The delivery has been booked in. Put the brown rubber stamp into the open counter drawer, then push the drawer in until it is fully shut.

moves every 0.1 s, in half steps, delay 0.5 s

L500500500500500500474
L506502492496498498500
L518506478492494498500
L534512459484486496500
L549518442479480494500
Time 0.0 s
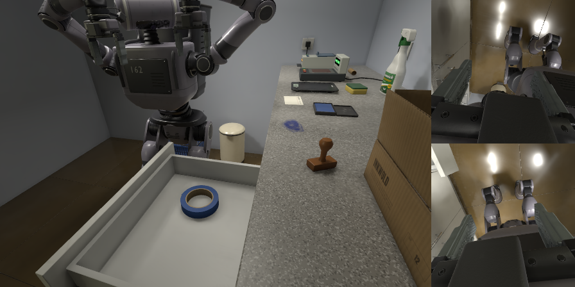C528 R408524445500600500404500529094e350483483 L480522457500600501404500529094e544486484

L561522426474478494500
L570524417471478495500
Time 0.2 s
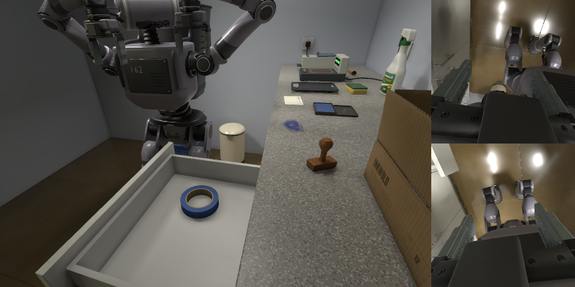C528 R408524445500600500404500529094e350483483 L480522456500600500404500529094e544486484

L575526412471476495500
L575526412471476495500e530550499
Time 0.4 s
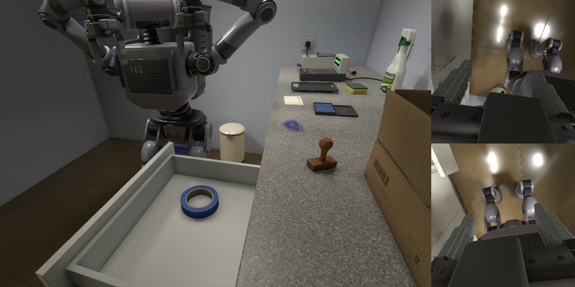C528 R408524445500600500404500529094e350483483 L482522454501600497403501526092e545487484

L576524410470480497500e526550502
L577524411472482497500e524550505
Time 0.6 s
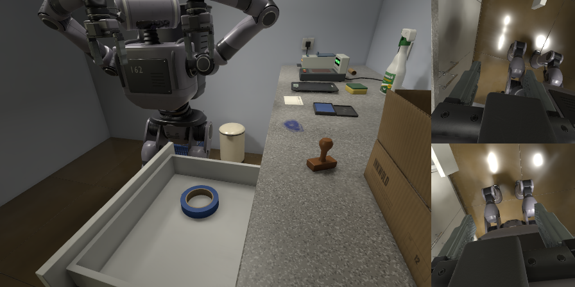C528 R408524445500600500404500529094e350483483 L488525447503599489402505518068e547490484

L579526412476482499500e522552500
L578526414476484499500e520560492
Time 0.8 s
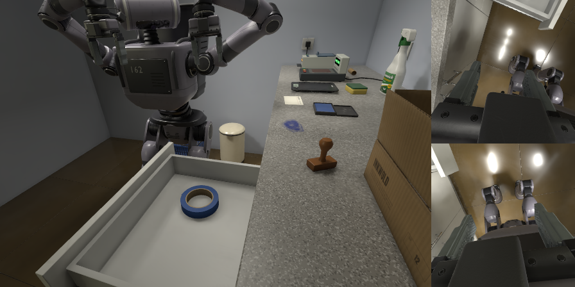C528 R408524445500600500404500529094e350483483 L495527438506598479401508510068e551495482

L578526414478486500500e518570482
L578528414480486499500e513570478
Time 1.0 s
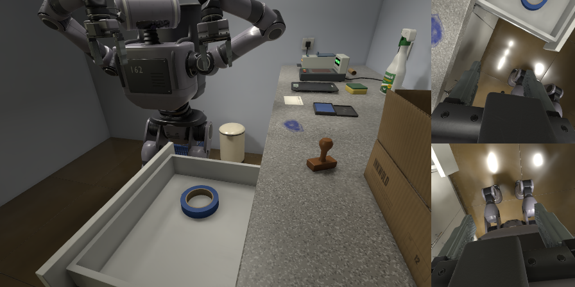C528 R408524445500600500404500529094e350483483 L501529431508596472400509503068e554501482

L580528415480488499500e508550488
L579526416482488500500
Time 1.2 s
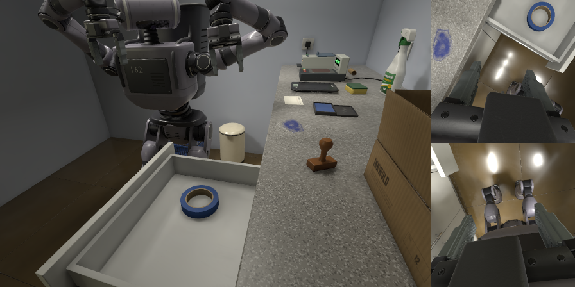C528 R408524445500600500404500529094e350483483 L510532419511592462401510494068e556506482

L579524416482490500500
L579526416485492499500
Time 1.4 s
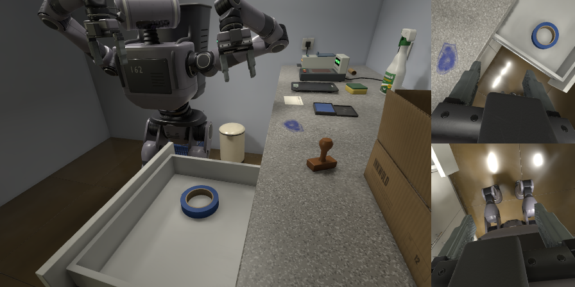C528 R408524445500600500404500529094e350483483 L518535410513588455401508488068e559512481

L579528416487492500500
L578528418488492501500
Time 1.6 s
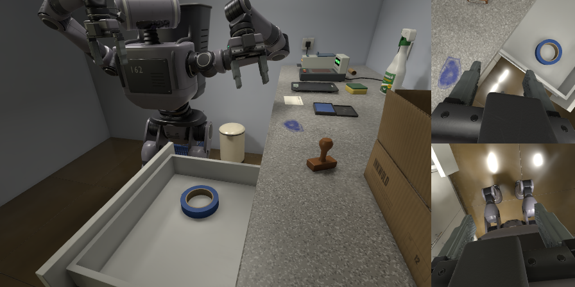C528 R408524445500600500404500529094e350483483 L524537404514586451402507484068e560519479

L576526424488494501500
L567524433491496500500
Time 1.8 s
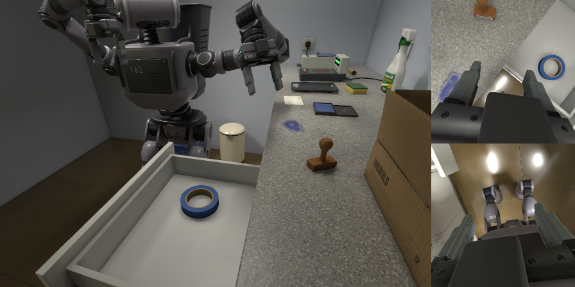C528 R408524445500600500404500529094e350483483 L534540393516582446403505478068e561523479

L551520447494496499500e482556455
L535514461e484536465
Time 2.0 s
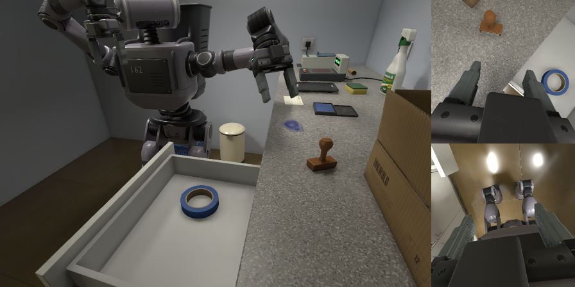C528 R408524445500600500404500529094e350483483 L542543384518580442403504475068e561524478

L522506478
hold
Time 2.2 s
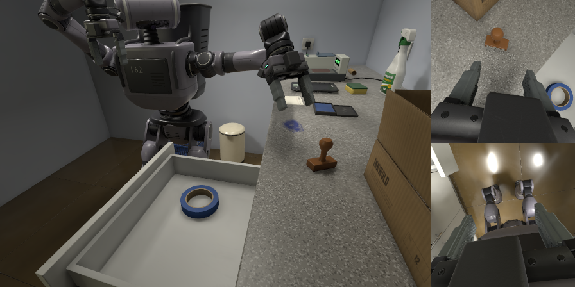C528 R408524445500600500404500529094e350483483 L550546375518577440404502473068e560529474

hold
hold
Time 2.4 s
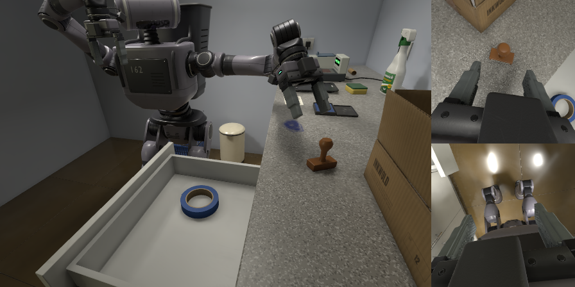C528 R408524445500600500404500529094e350483483 L556548369519576437404500472068e558535469

L499510488499500502500
L497524474
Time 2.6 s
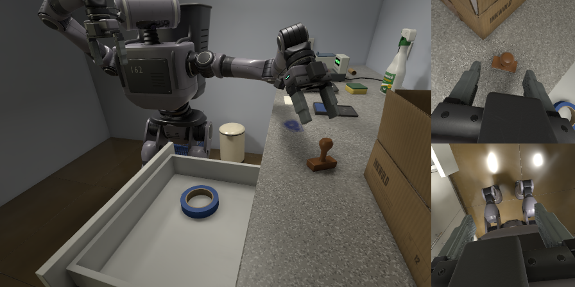C528 R408524444500600500404500529094e350483483 L559549366520575437404500471068e557540465

L499544462500500500500
L504554455
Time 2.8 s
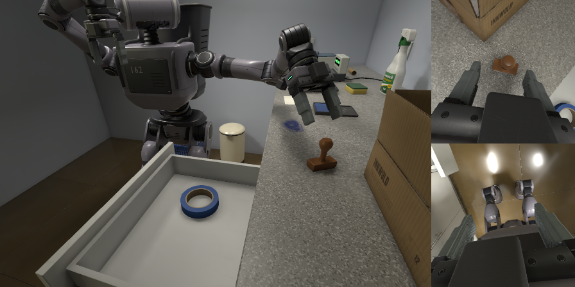C528 R408524445500600500404500529094e350483483 L560549365520575437404501471068e556541464

L507556459
L508550466
L508538475
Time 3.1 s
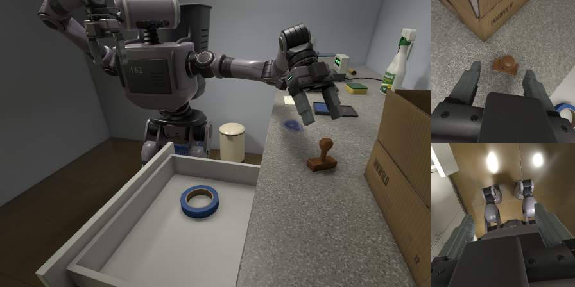C528 R408524445500600500404500529094e350483483 L560549365520575437404501471068e556541463

L507526481
L503514490
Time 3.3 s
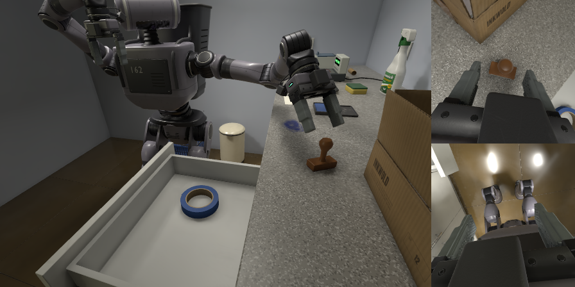C528 R408524445500600500404500529094e350483483 L560554360519575437404500471068e554544460

hold
hold
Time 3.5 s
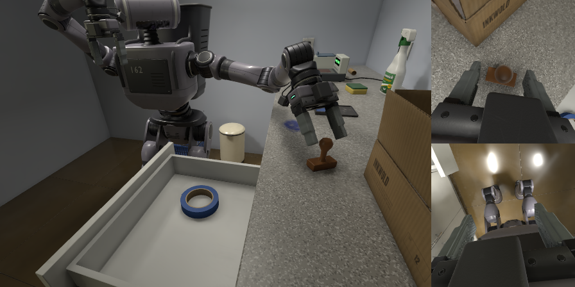C528 R408524445500600500404500529094e350483483 L560558357520575437404500471068e551547457

L500500500500500500460
L500502500500500500460
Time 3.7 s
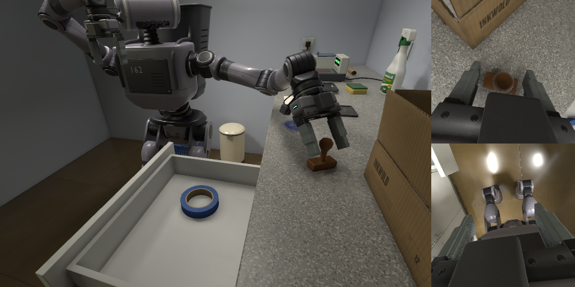C528 R408524445500600500404500529094e350483483 L561564353520575437404500471068e550548455

L500500500500500500460
hold
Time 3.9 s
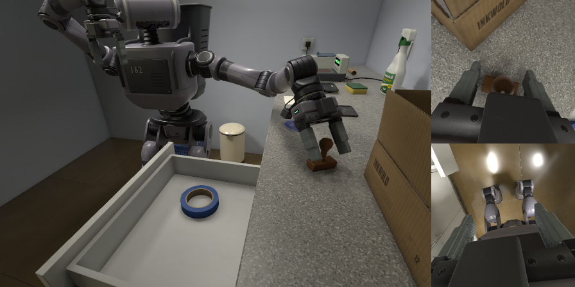C528 R408524445500600500404500529094e350483483 L562566351520575436404500470068e549549454

hold
L500502500500500500460
L500502500500500500490
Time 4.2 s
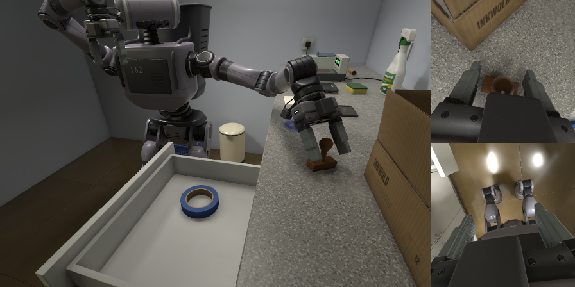C528 R408524445500600500404500529094e350483483 L562566351520575436404500470068e549549454

L500502500500500500490
L500502500500500500490
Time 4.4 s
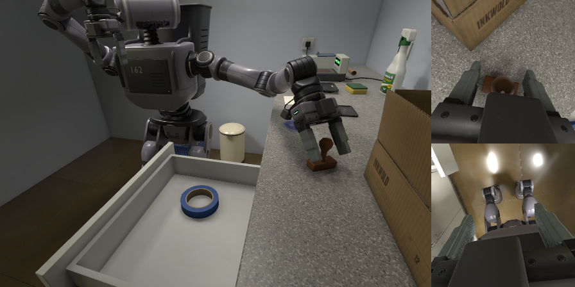C528 R408524445500600500404500529094e350483483 L562566351520575436404500470068e549549454

hold
hold
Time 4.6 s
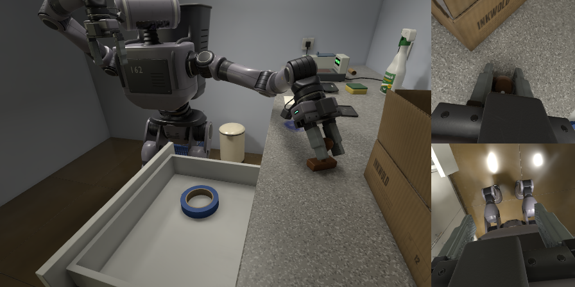C528 R408524445500600500404500529094e350483483 L562566351520575436404500470032e549549454

hold
hold
hold
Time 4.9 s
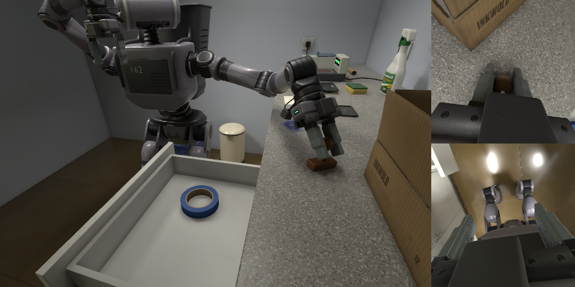C528 R408524445500600500404500529094e350483483 L562566351520574436404500470029e549549454

L496484498
L487468496
L461454489
L432454484
L408464479
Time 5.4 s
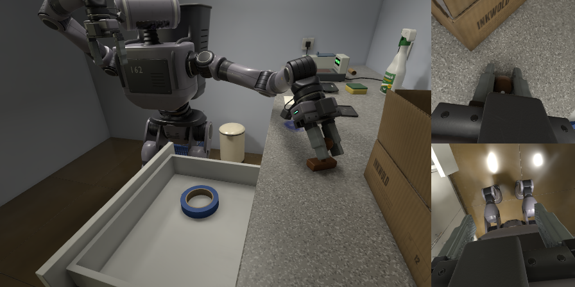C528 R408524445500600500404500529094e350483483 L562566351520574436404500471028e549549455

L394480475
L388496474e449518455
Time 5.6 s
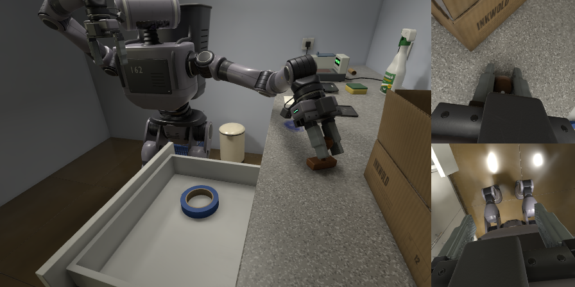C528 R408524445500600500404500529094e350483483 L561564351520575436404500470028e549549454

L385506472e450510457
L386516473e454502462
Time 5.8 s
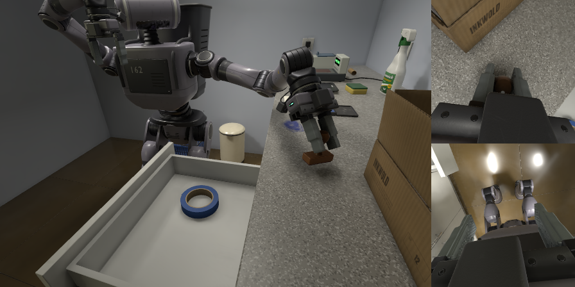C528 R408524445500600500404500529094e350483483 L556559350520575436404500471028e547548452

L388520474
L389528476
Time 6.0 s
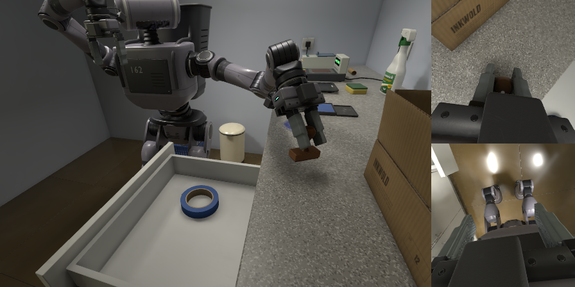C528 R408524445500600500404500529094e350483483 L546556348520575436404500470028e544548448

L392532475e445504466
L394540475e445504471
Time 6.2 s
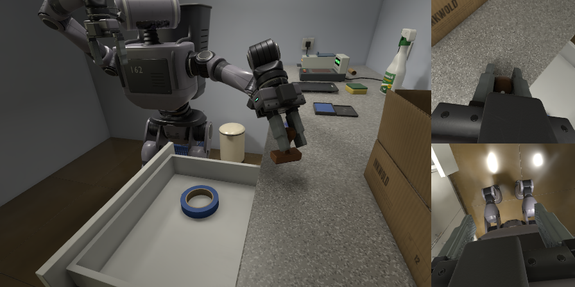C528 R408524445500600500404500529094e350483483 L534556345520575436404500471028e539550443

L396546475e444502473
L400556477e444504477
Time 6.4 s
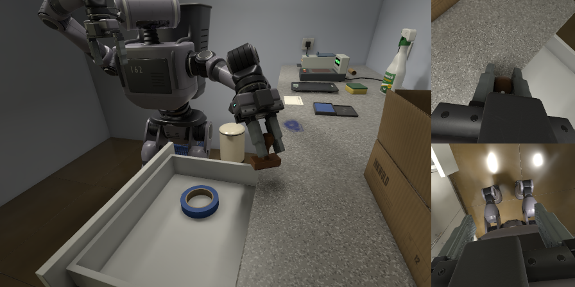C528 R408524445500600500404500529094e350483483 L523558343520575436404500470028e534550439

L405562480498500499500e445504480
L415574482e448508483
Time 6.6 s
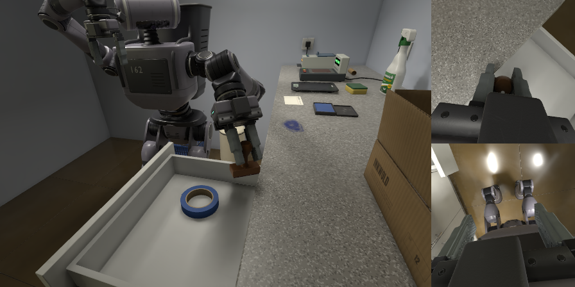C528 R408524445500600500404500529094e350483483 L511561340520575437404500470028e528551435

L426582483e451510487
L444586488e460512491
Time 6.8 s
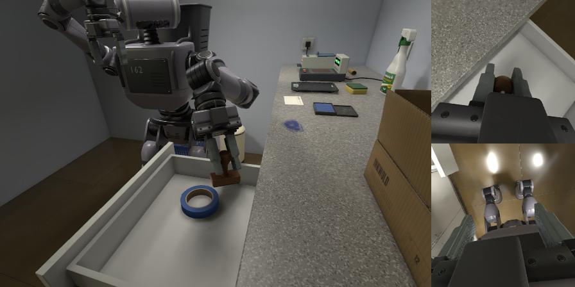C528 R408524445500600500404500529094e350483483 L503564338520575437404500470028e523551432

L462580492e470514497
L480562495e483506498
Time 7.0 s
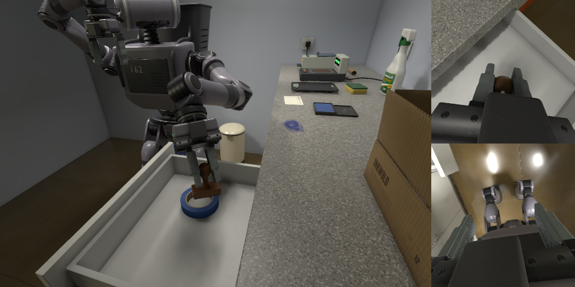C528 R408524445500600500404500529094e350483483 L492569336520575437405500470028e517551429

L492542498
L497520501500502500500
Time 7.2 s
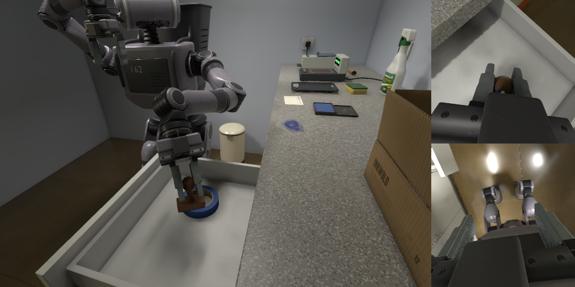C528 R408524445500600500404500529094e350483483 L481579333520575437405500470028e511552427

hold
L500500500
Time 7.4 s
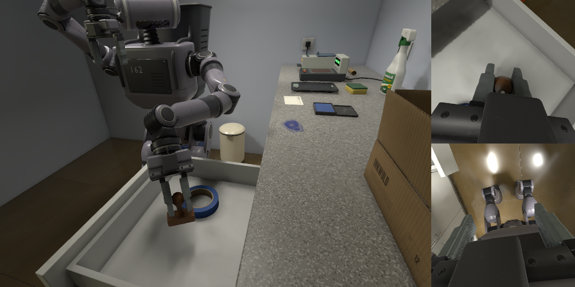C528 R408524444500600500404500529094e350483483 L476588332520575437405500470028e506553426

hold
L500502500
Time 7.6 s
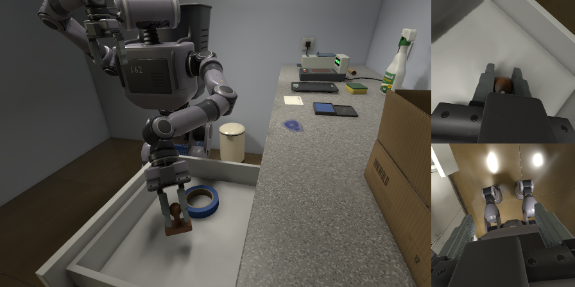C528 R408524445500600500404500529094e350483483 L474593332520575437405500470028e504554426

L500512500
L500526500
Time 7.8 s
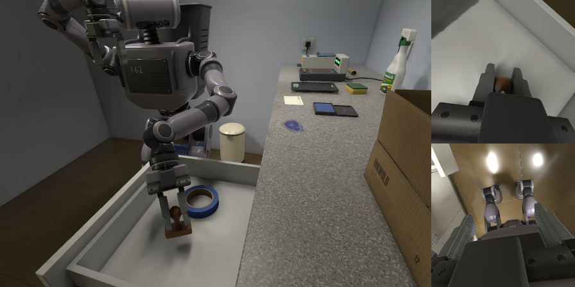C528 R408524445500600500404500529094e350483483 L474596332520575437404500470028e504555426

L500532500
L500530500
L502524501
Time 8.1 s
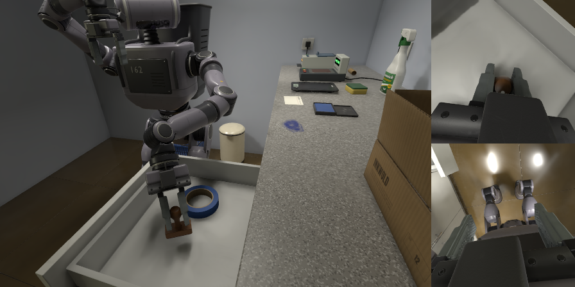C528 R408524445500600500404500529094e350483483 L474596332519575437404500471028e504555426

L502520501
L500512500
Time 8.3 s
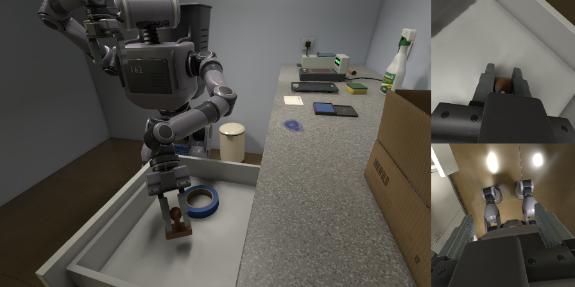C528 R408524445500600500404500529094e350483483 L474597332519575437404500471028e504555426

hold
hold
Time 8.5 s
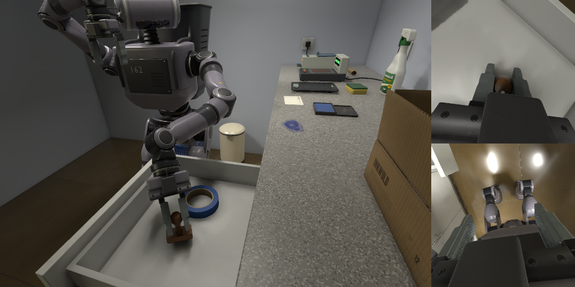C528 R408524445500600500404500529094e350483483 L473601332519575437404500471028e503556427

L500506500500500500540
hold
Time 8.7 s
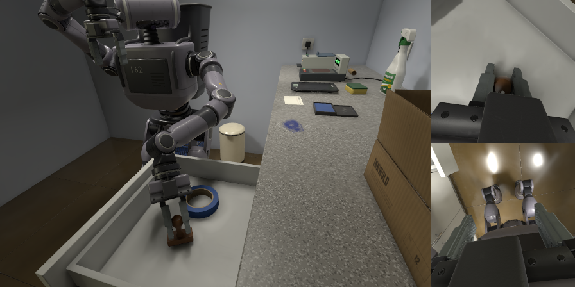C528 R408524445500600500404500529094e350483483 L474604332519575437404500471028e503557427

hold
hold
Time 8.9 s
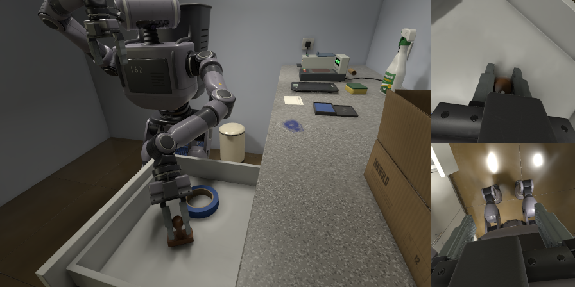C528 R408524445500600500404500529094e350483483 L474604332519575436404500471028e503558427

hold
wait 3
L500500500
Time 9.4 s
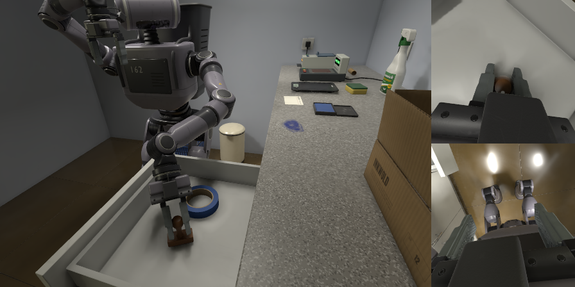C528 R408524445500600500404500529094e350483483 L474604332519574436404500471028e503558427

hold
hold
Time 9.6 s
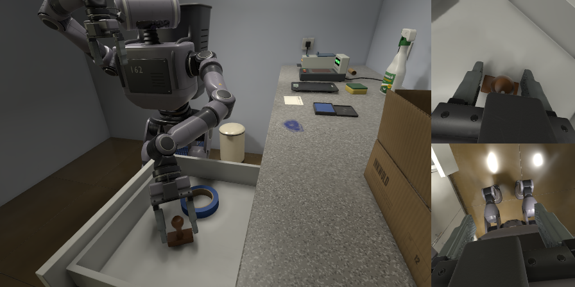C528 R408524444500600500404500529094e350483483 L474605332519575436404500471068e503558427

L496486507501500498500
L493468514503500495500
L481446524504500493500
L467434535504500488460
L449428544505500485460
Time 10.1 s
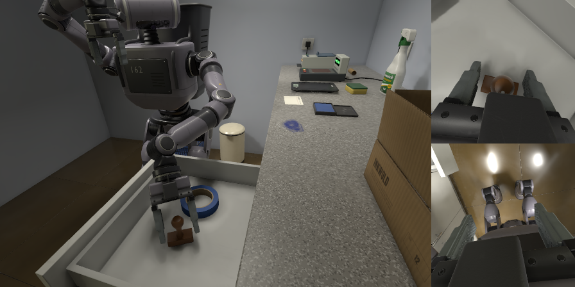C528 R408524445500600500404500529094e350483483 L474604332519575436404500471068e503558427

L435428550507500481460e464458482
L422436555510500480460e446456482
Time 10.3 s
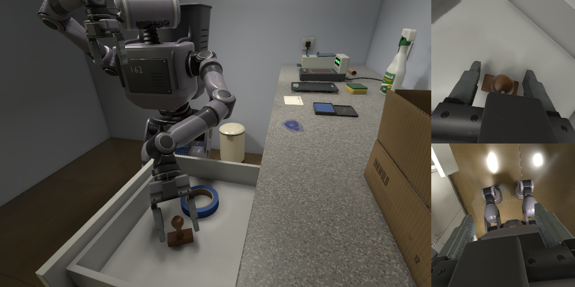C528 R408524444500600500404500529094e350483483 L473603333520575437404501471068e503558427

L417448555511498478472e432448484
L410460556511500478500e418444486
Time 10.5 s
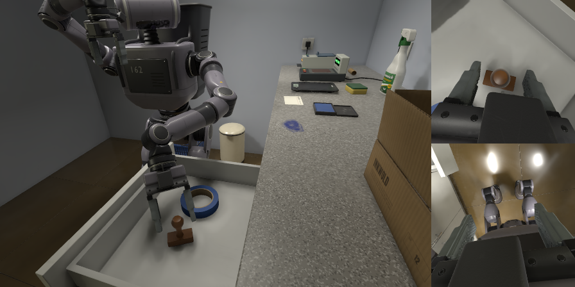C528 R408524445500600500404500529094e350483483 L472599335522575437404503471068e504556427

L406470554510500476500e408448497
L404486555512500475500e392462507
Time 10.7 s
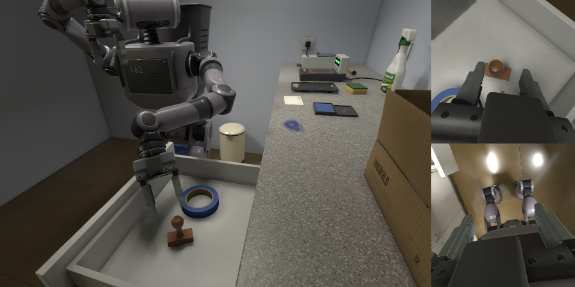C528 R408524445500600500404500529094e350483483 L466589341527575439405511471041e503553426

L405504553512498475500e381484519
L419530547512498475500e380512530
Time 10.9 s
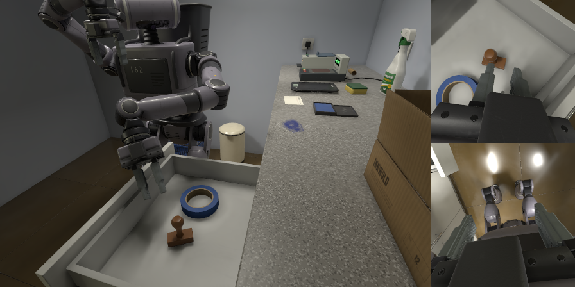C528 R408524445500600500404500529094e350483483 L458583346532574441406519472028e498548424

L433550541512500475500
L459568529511500478500
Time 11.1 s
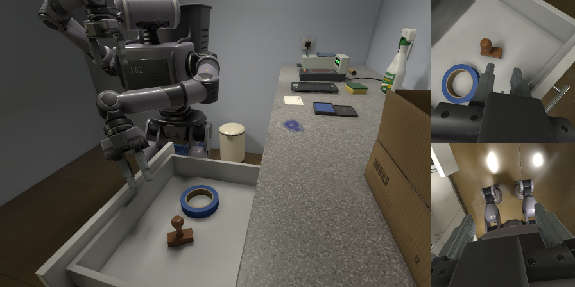C528 R408524444500600500404500529094e350483483 L449580352538573444408527473023e490543422

L481574515509500482500
L500560504506500487500
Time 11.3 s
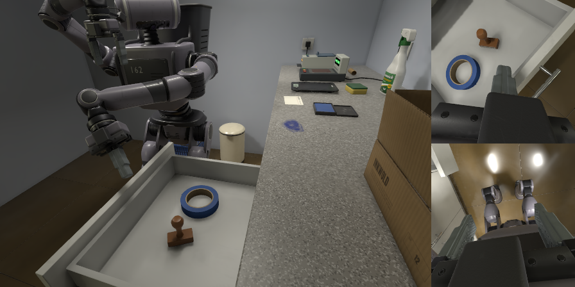C528 R408524445500600500404500529094e350483483 L439579358545572447411537474000e479538423

L504540500
L505520498501502498500
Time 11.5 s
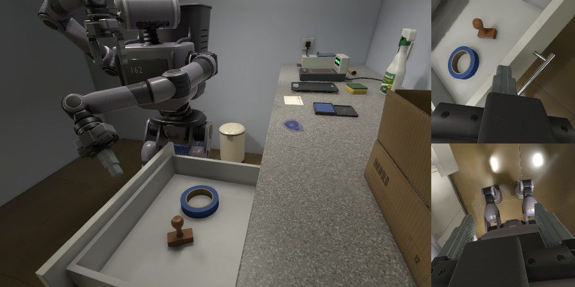C528 R408524445500600500404500529094e350483483 L432581362551570450414544475000e466539426

hold
hold
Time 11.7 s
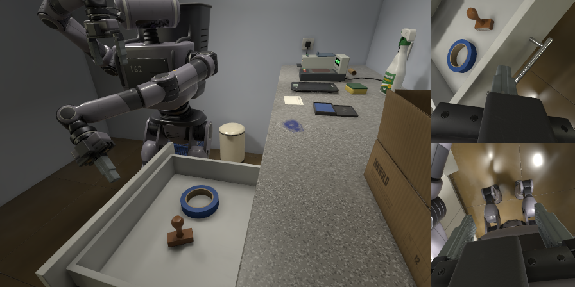C528 R408524445500600500404500529094e349482483 L427590365558567453419554477000e456543430

hold
L513500495501500498500
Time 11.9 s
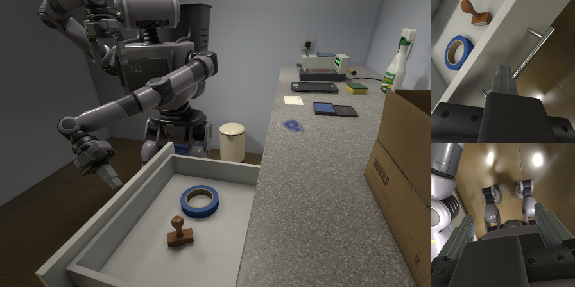C528 R408524445500600500404500529094e349482483 L427596366560566455421557478000e450547435

L529500490503502495500
L545500486502502492500
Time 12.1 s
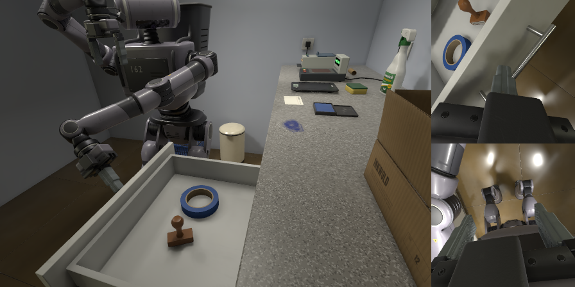C528 R408524445500600500404500529094e349482483 L427598365560566454421558479000e449548435

L553500484503502490500
L569500478504504487500
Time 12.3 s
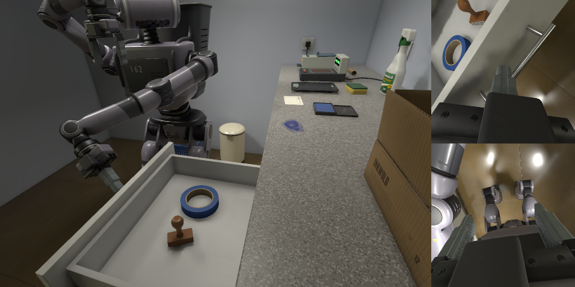C528 R408524445500600500404500529094e349482483 L427598366560566454421558479000e450548435

L591498469506504483500
L613498462505504480500
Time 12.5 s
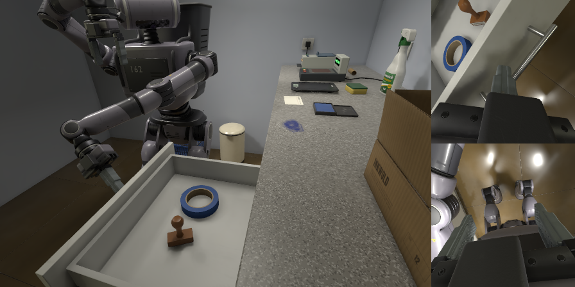C528 R408524445500600500404500529094e349482483 L429598365561565455422559479000e450548434

L616498459505504480500
L616498459506504479500
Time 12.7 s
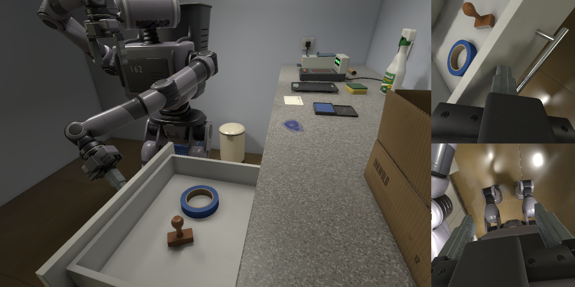C528 R408524445500600500404500529094e349482483 L432598364562564454423560480000e455548432

L615498461509504478500
L617498462509506478500
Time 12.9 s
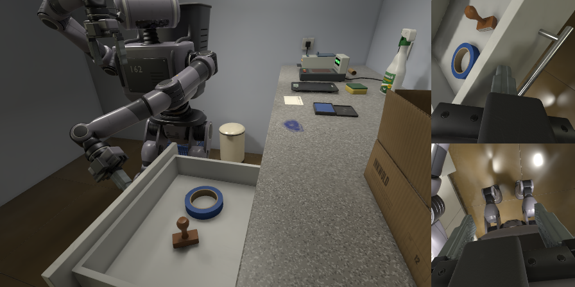C528 R408524445500600500404500529094e349482483 L440598362564561454426565484000e460548430

L617496462509506478500
L618496460507504477500
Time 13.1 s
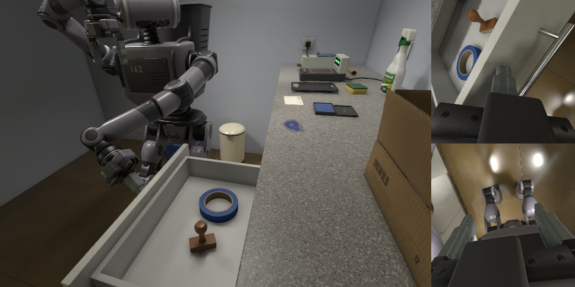C528 R408524445500600500404500529094e349482483 L451598358567558454430570487000e467548427

L617494462507504477500
L616496464509504478500
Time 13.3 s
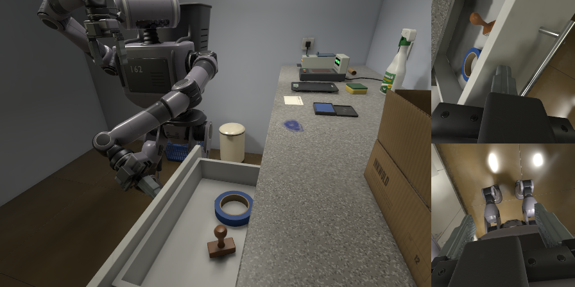C528 R408524445500600500404500529094e349482483 L462598355571554455436576489000e475547425

L616494464509504478500
L614494463509502478500
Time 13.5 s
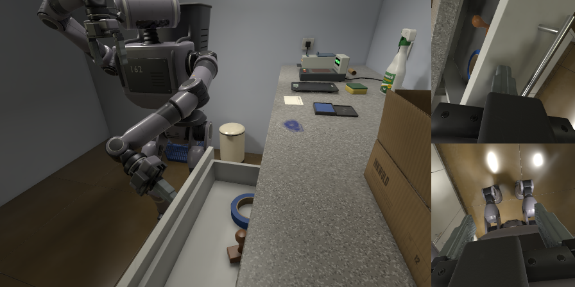C528 R408524445500600500404500529094e349482483 L474598351574550455441581494000e481547424

L609494465508502479500
L593494470504502487500
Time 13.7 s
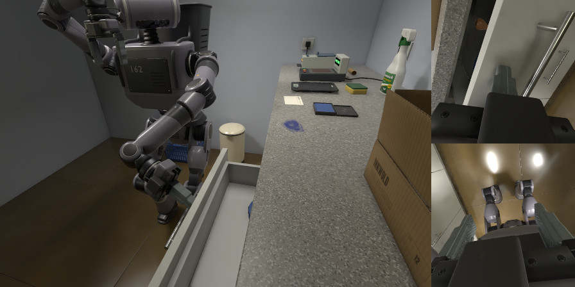C528 R408524445500600500404500529094e349482483 L485598347577545455448585496000e486547423

L576496477
L554498485
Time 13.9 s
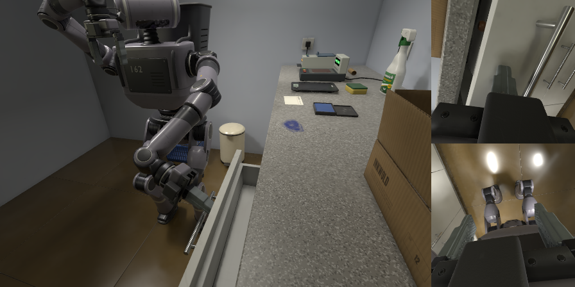C528 R408524445500600500404500529094e349482483 L497598344579541455454589500000e490547423

L541498489
L530500493
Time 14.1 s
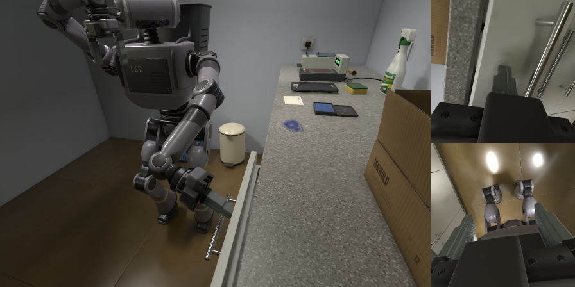C528 R408524445500600500404500529094e349482483 L505598341581538456459591503000e493549423

L523502494
L513502495
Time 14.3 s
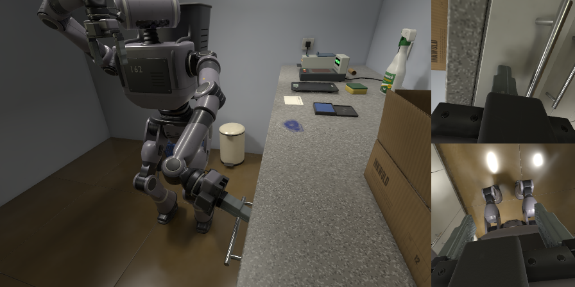C528 R408524445500600500404500529094e349482483 L516598337583534456464593505000e494550424

hold
hold
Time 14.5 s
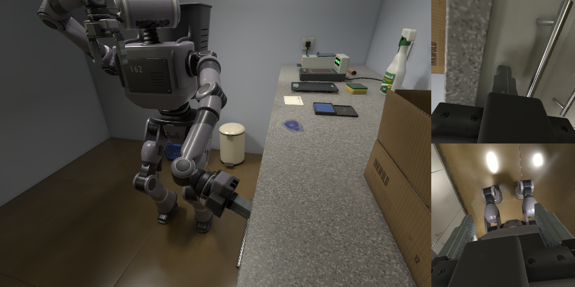C528 R408524445500600500404500529094e349482483 L523597335583534455464593505000e495551424

L498498499
L479494505
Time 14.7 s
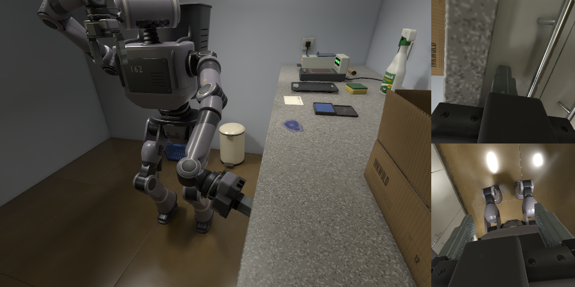C528 R408524445500600500404500529094e349482483 L525597335583534455465593505000e495552424

L451488514
L425480521500500500540
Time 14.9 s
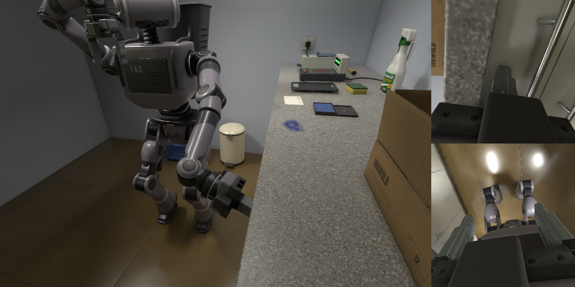C528 R408524445500600500404500529094e349482483 L525597335583534456464593505000e495552424

L410472525500500500540
L404466528500500500540
L412462528500500500540
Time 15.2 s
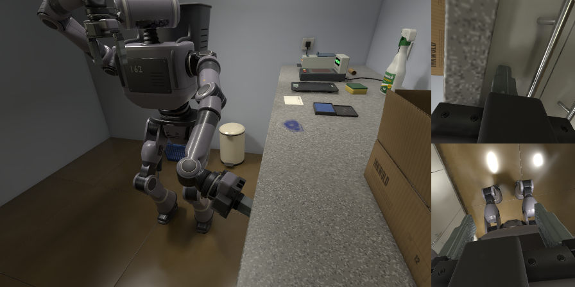C528 R408524445500600500404500529094e349482483 L525597335583534456464593505000e495552424

L426466524500500500540
L446474515499500502540
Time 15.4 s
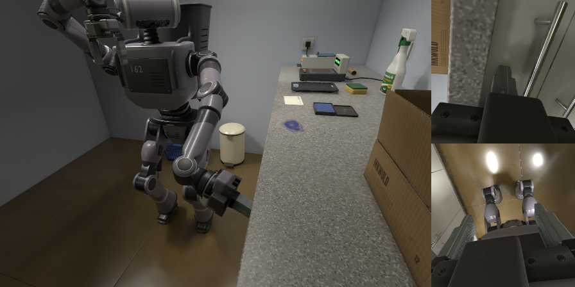C528 R408524445500600500404500529094e349482483 L521596336583534456465593505000e496550424

L463484511500498500540
L482490505500498500518
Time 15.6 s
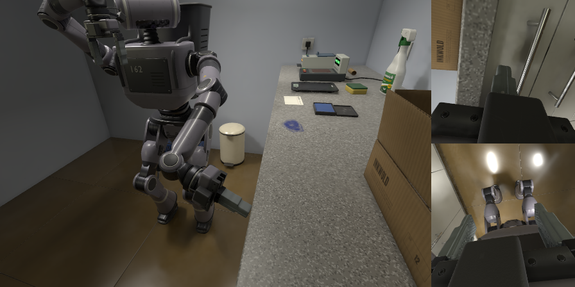C528 R408524445500600500404500529094e349482483 L512593339583534455465593505000e495547423

hold
hold
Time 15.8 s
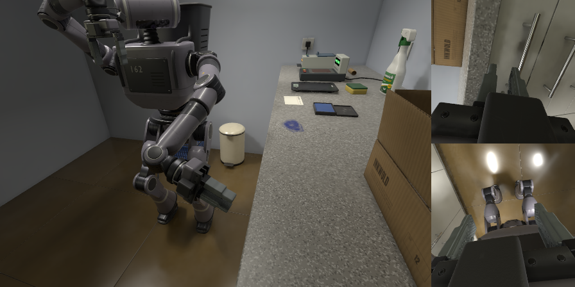C528 R408524445500600500404500529094e349482483 L505590341583533455465594505022e493544423

hold
hold
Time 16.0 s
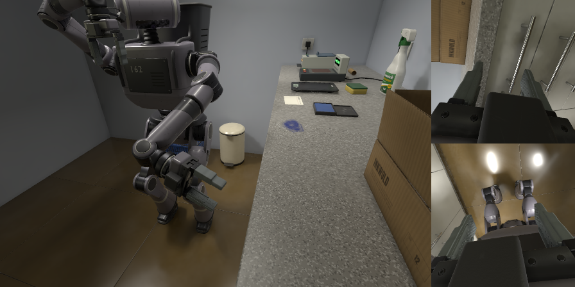C528 R408524445500600500404500529094e349482483 L497586344583534455465593505076e491542422

hold
hold
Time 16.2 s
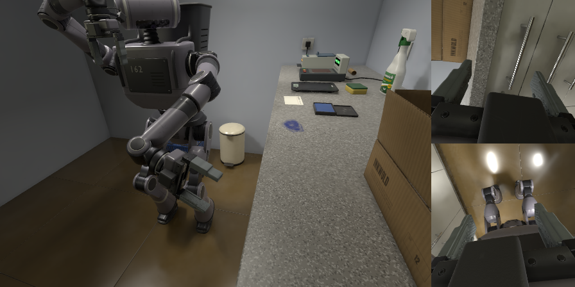C528 R408524445500600500404500529094e349482483 L494585344583534456465593505094e490541422

hold
hold
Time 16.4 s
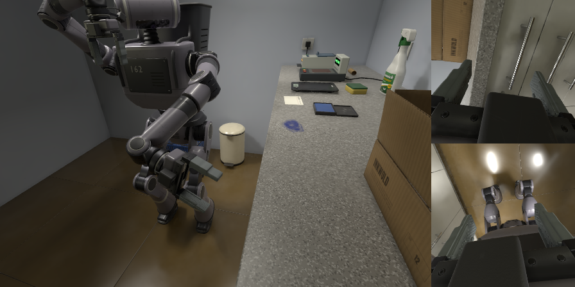C528 R408524445500600500404500529094e349482483 L494585344583534456465593505094e490541422

hold
hold
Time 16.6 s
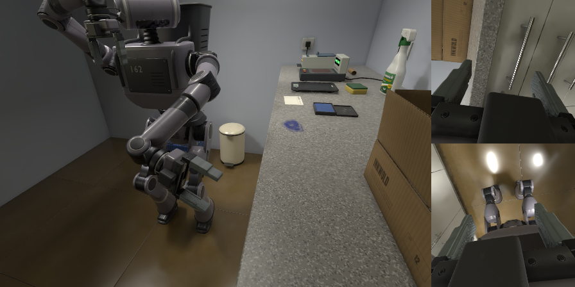C528 R408524445500600500404500529094e349482483 L494585344583534456465593505094e490541422

L499500502
hold
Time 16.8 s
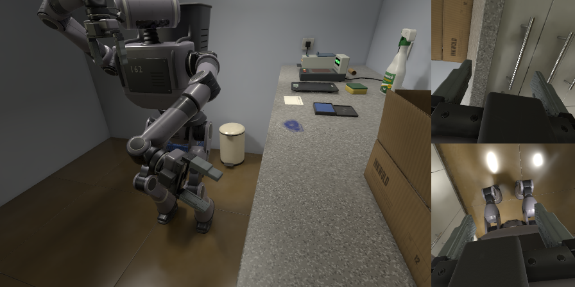C528 R408524445500600500404500529094e349482483 L494585344583534456465593505094e490541422

L500500500
hold
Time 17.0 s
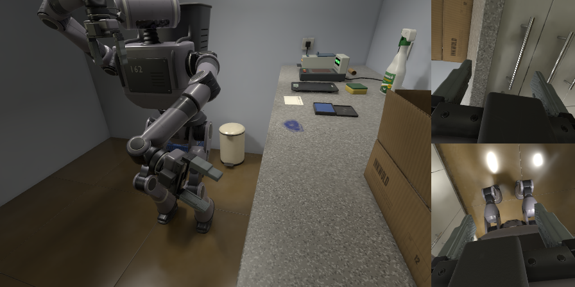C528 R408524445500600500404500529094e349482483 L494585344583534456465593505094e490541422

done
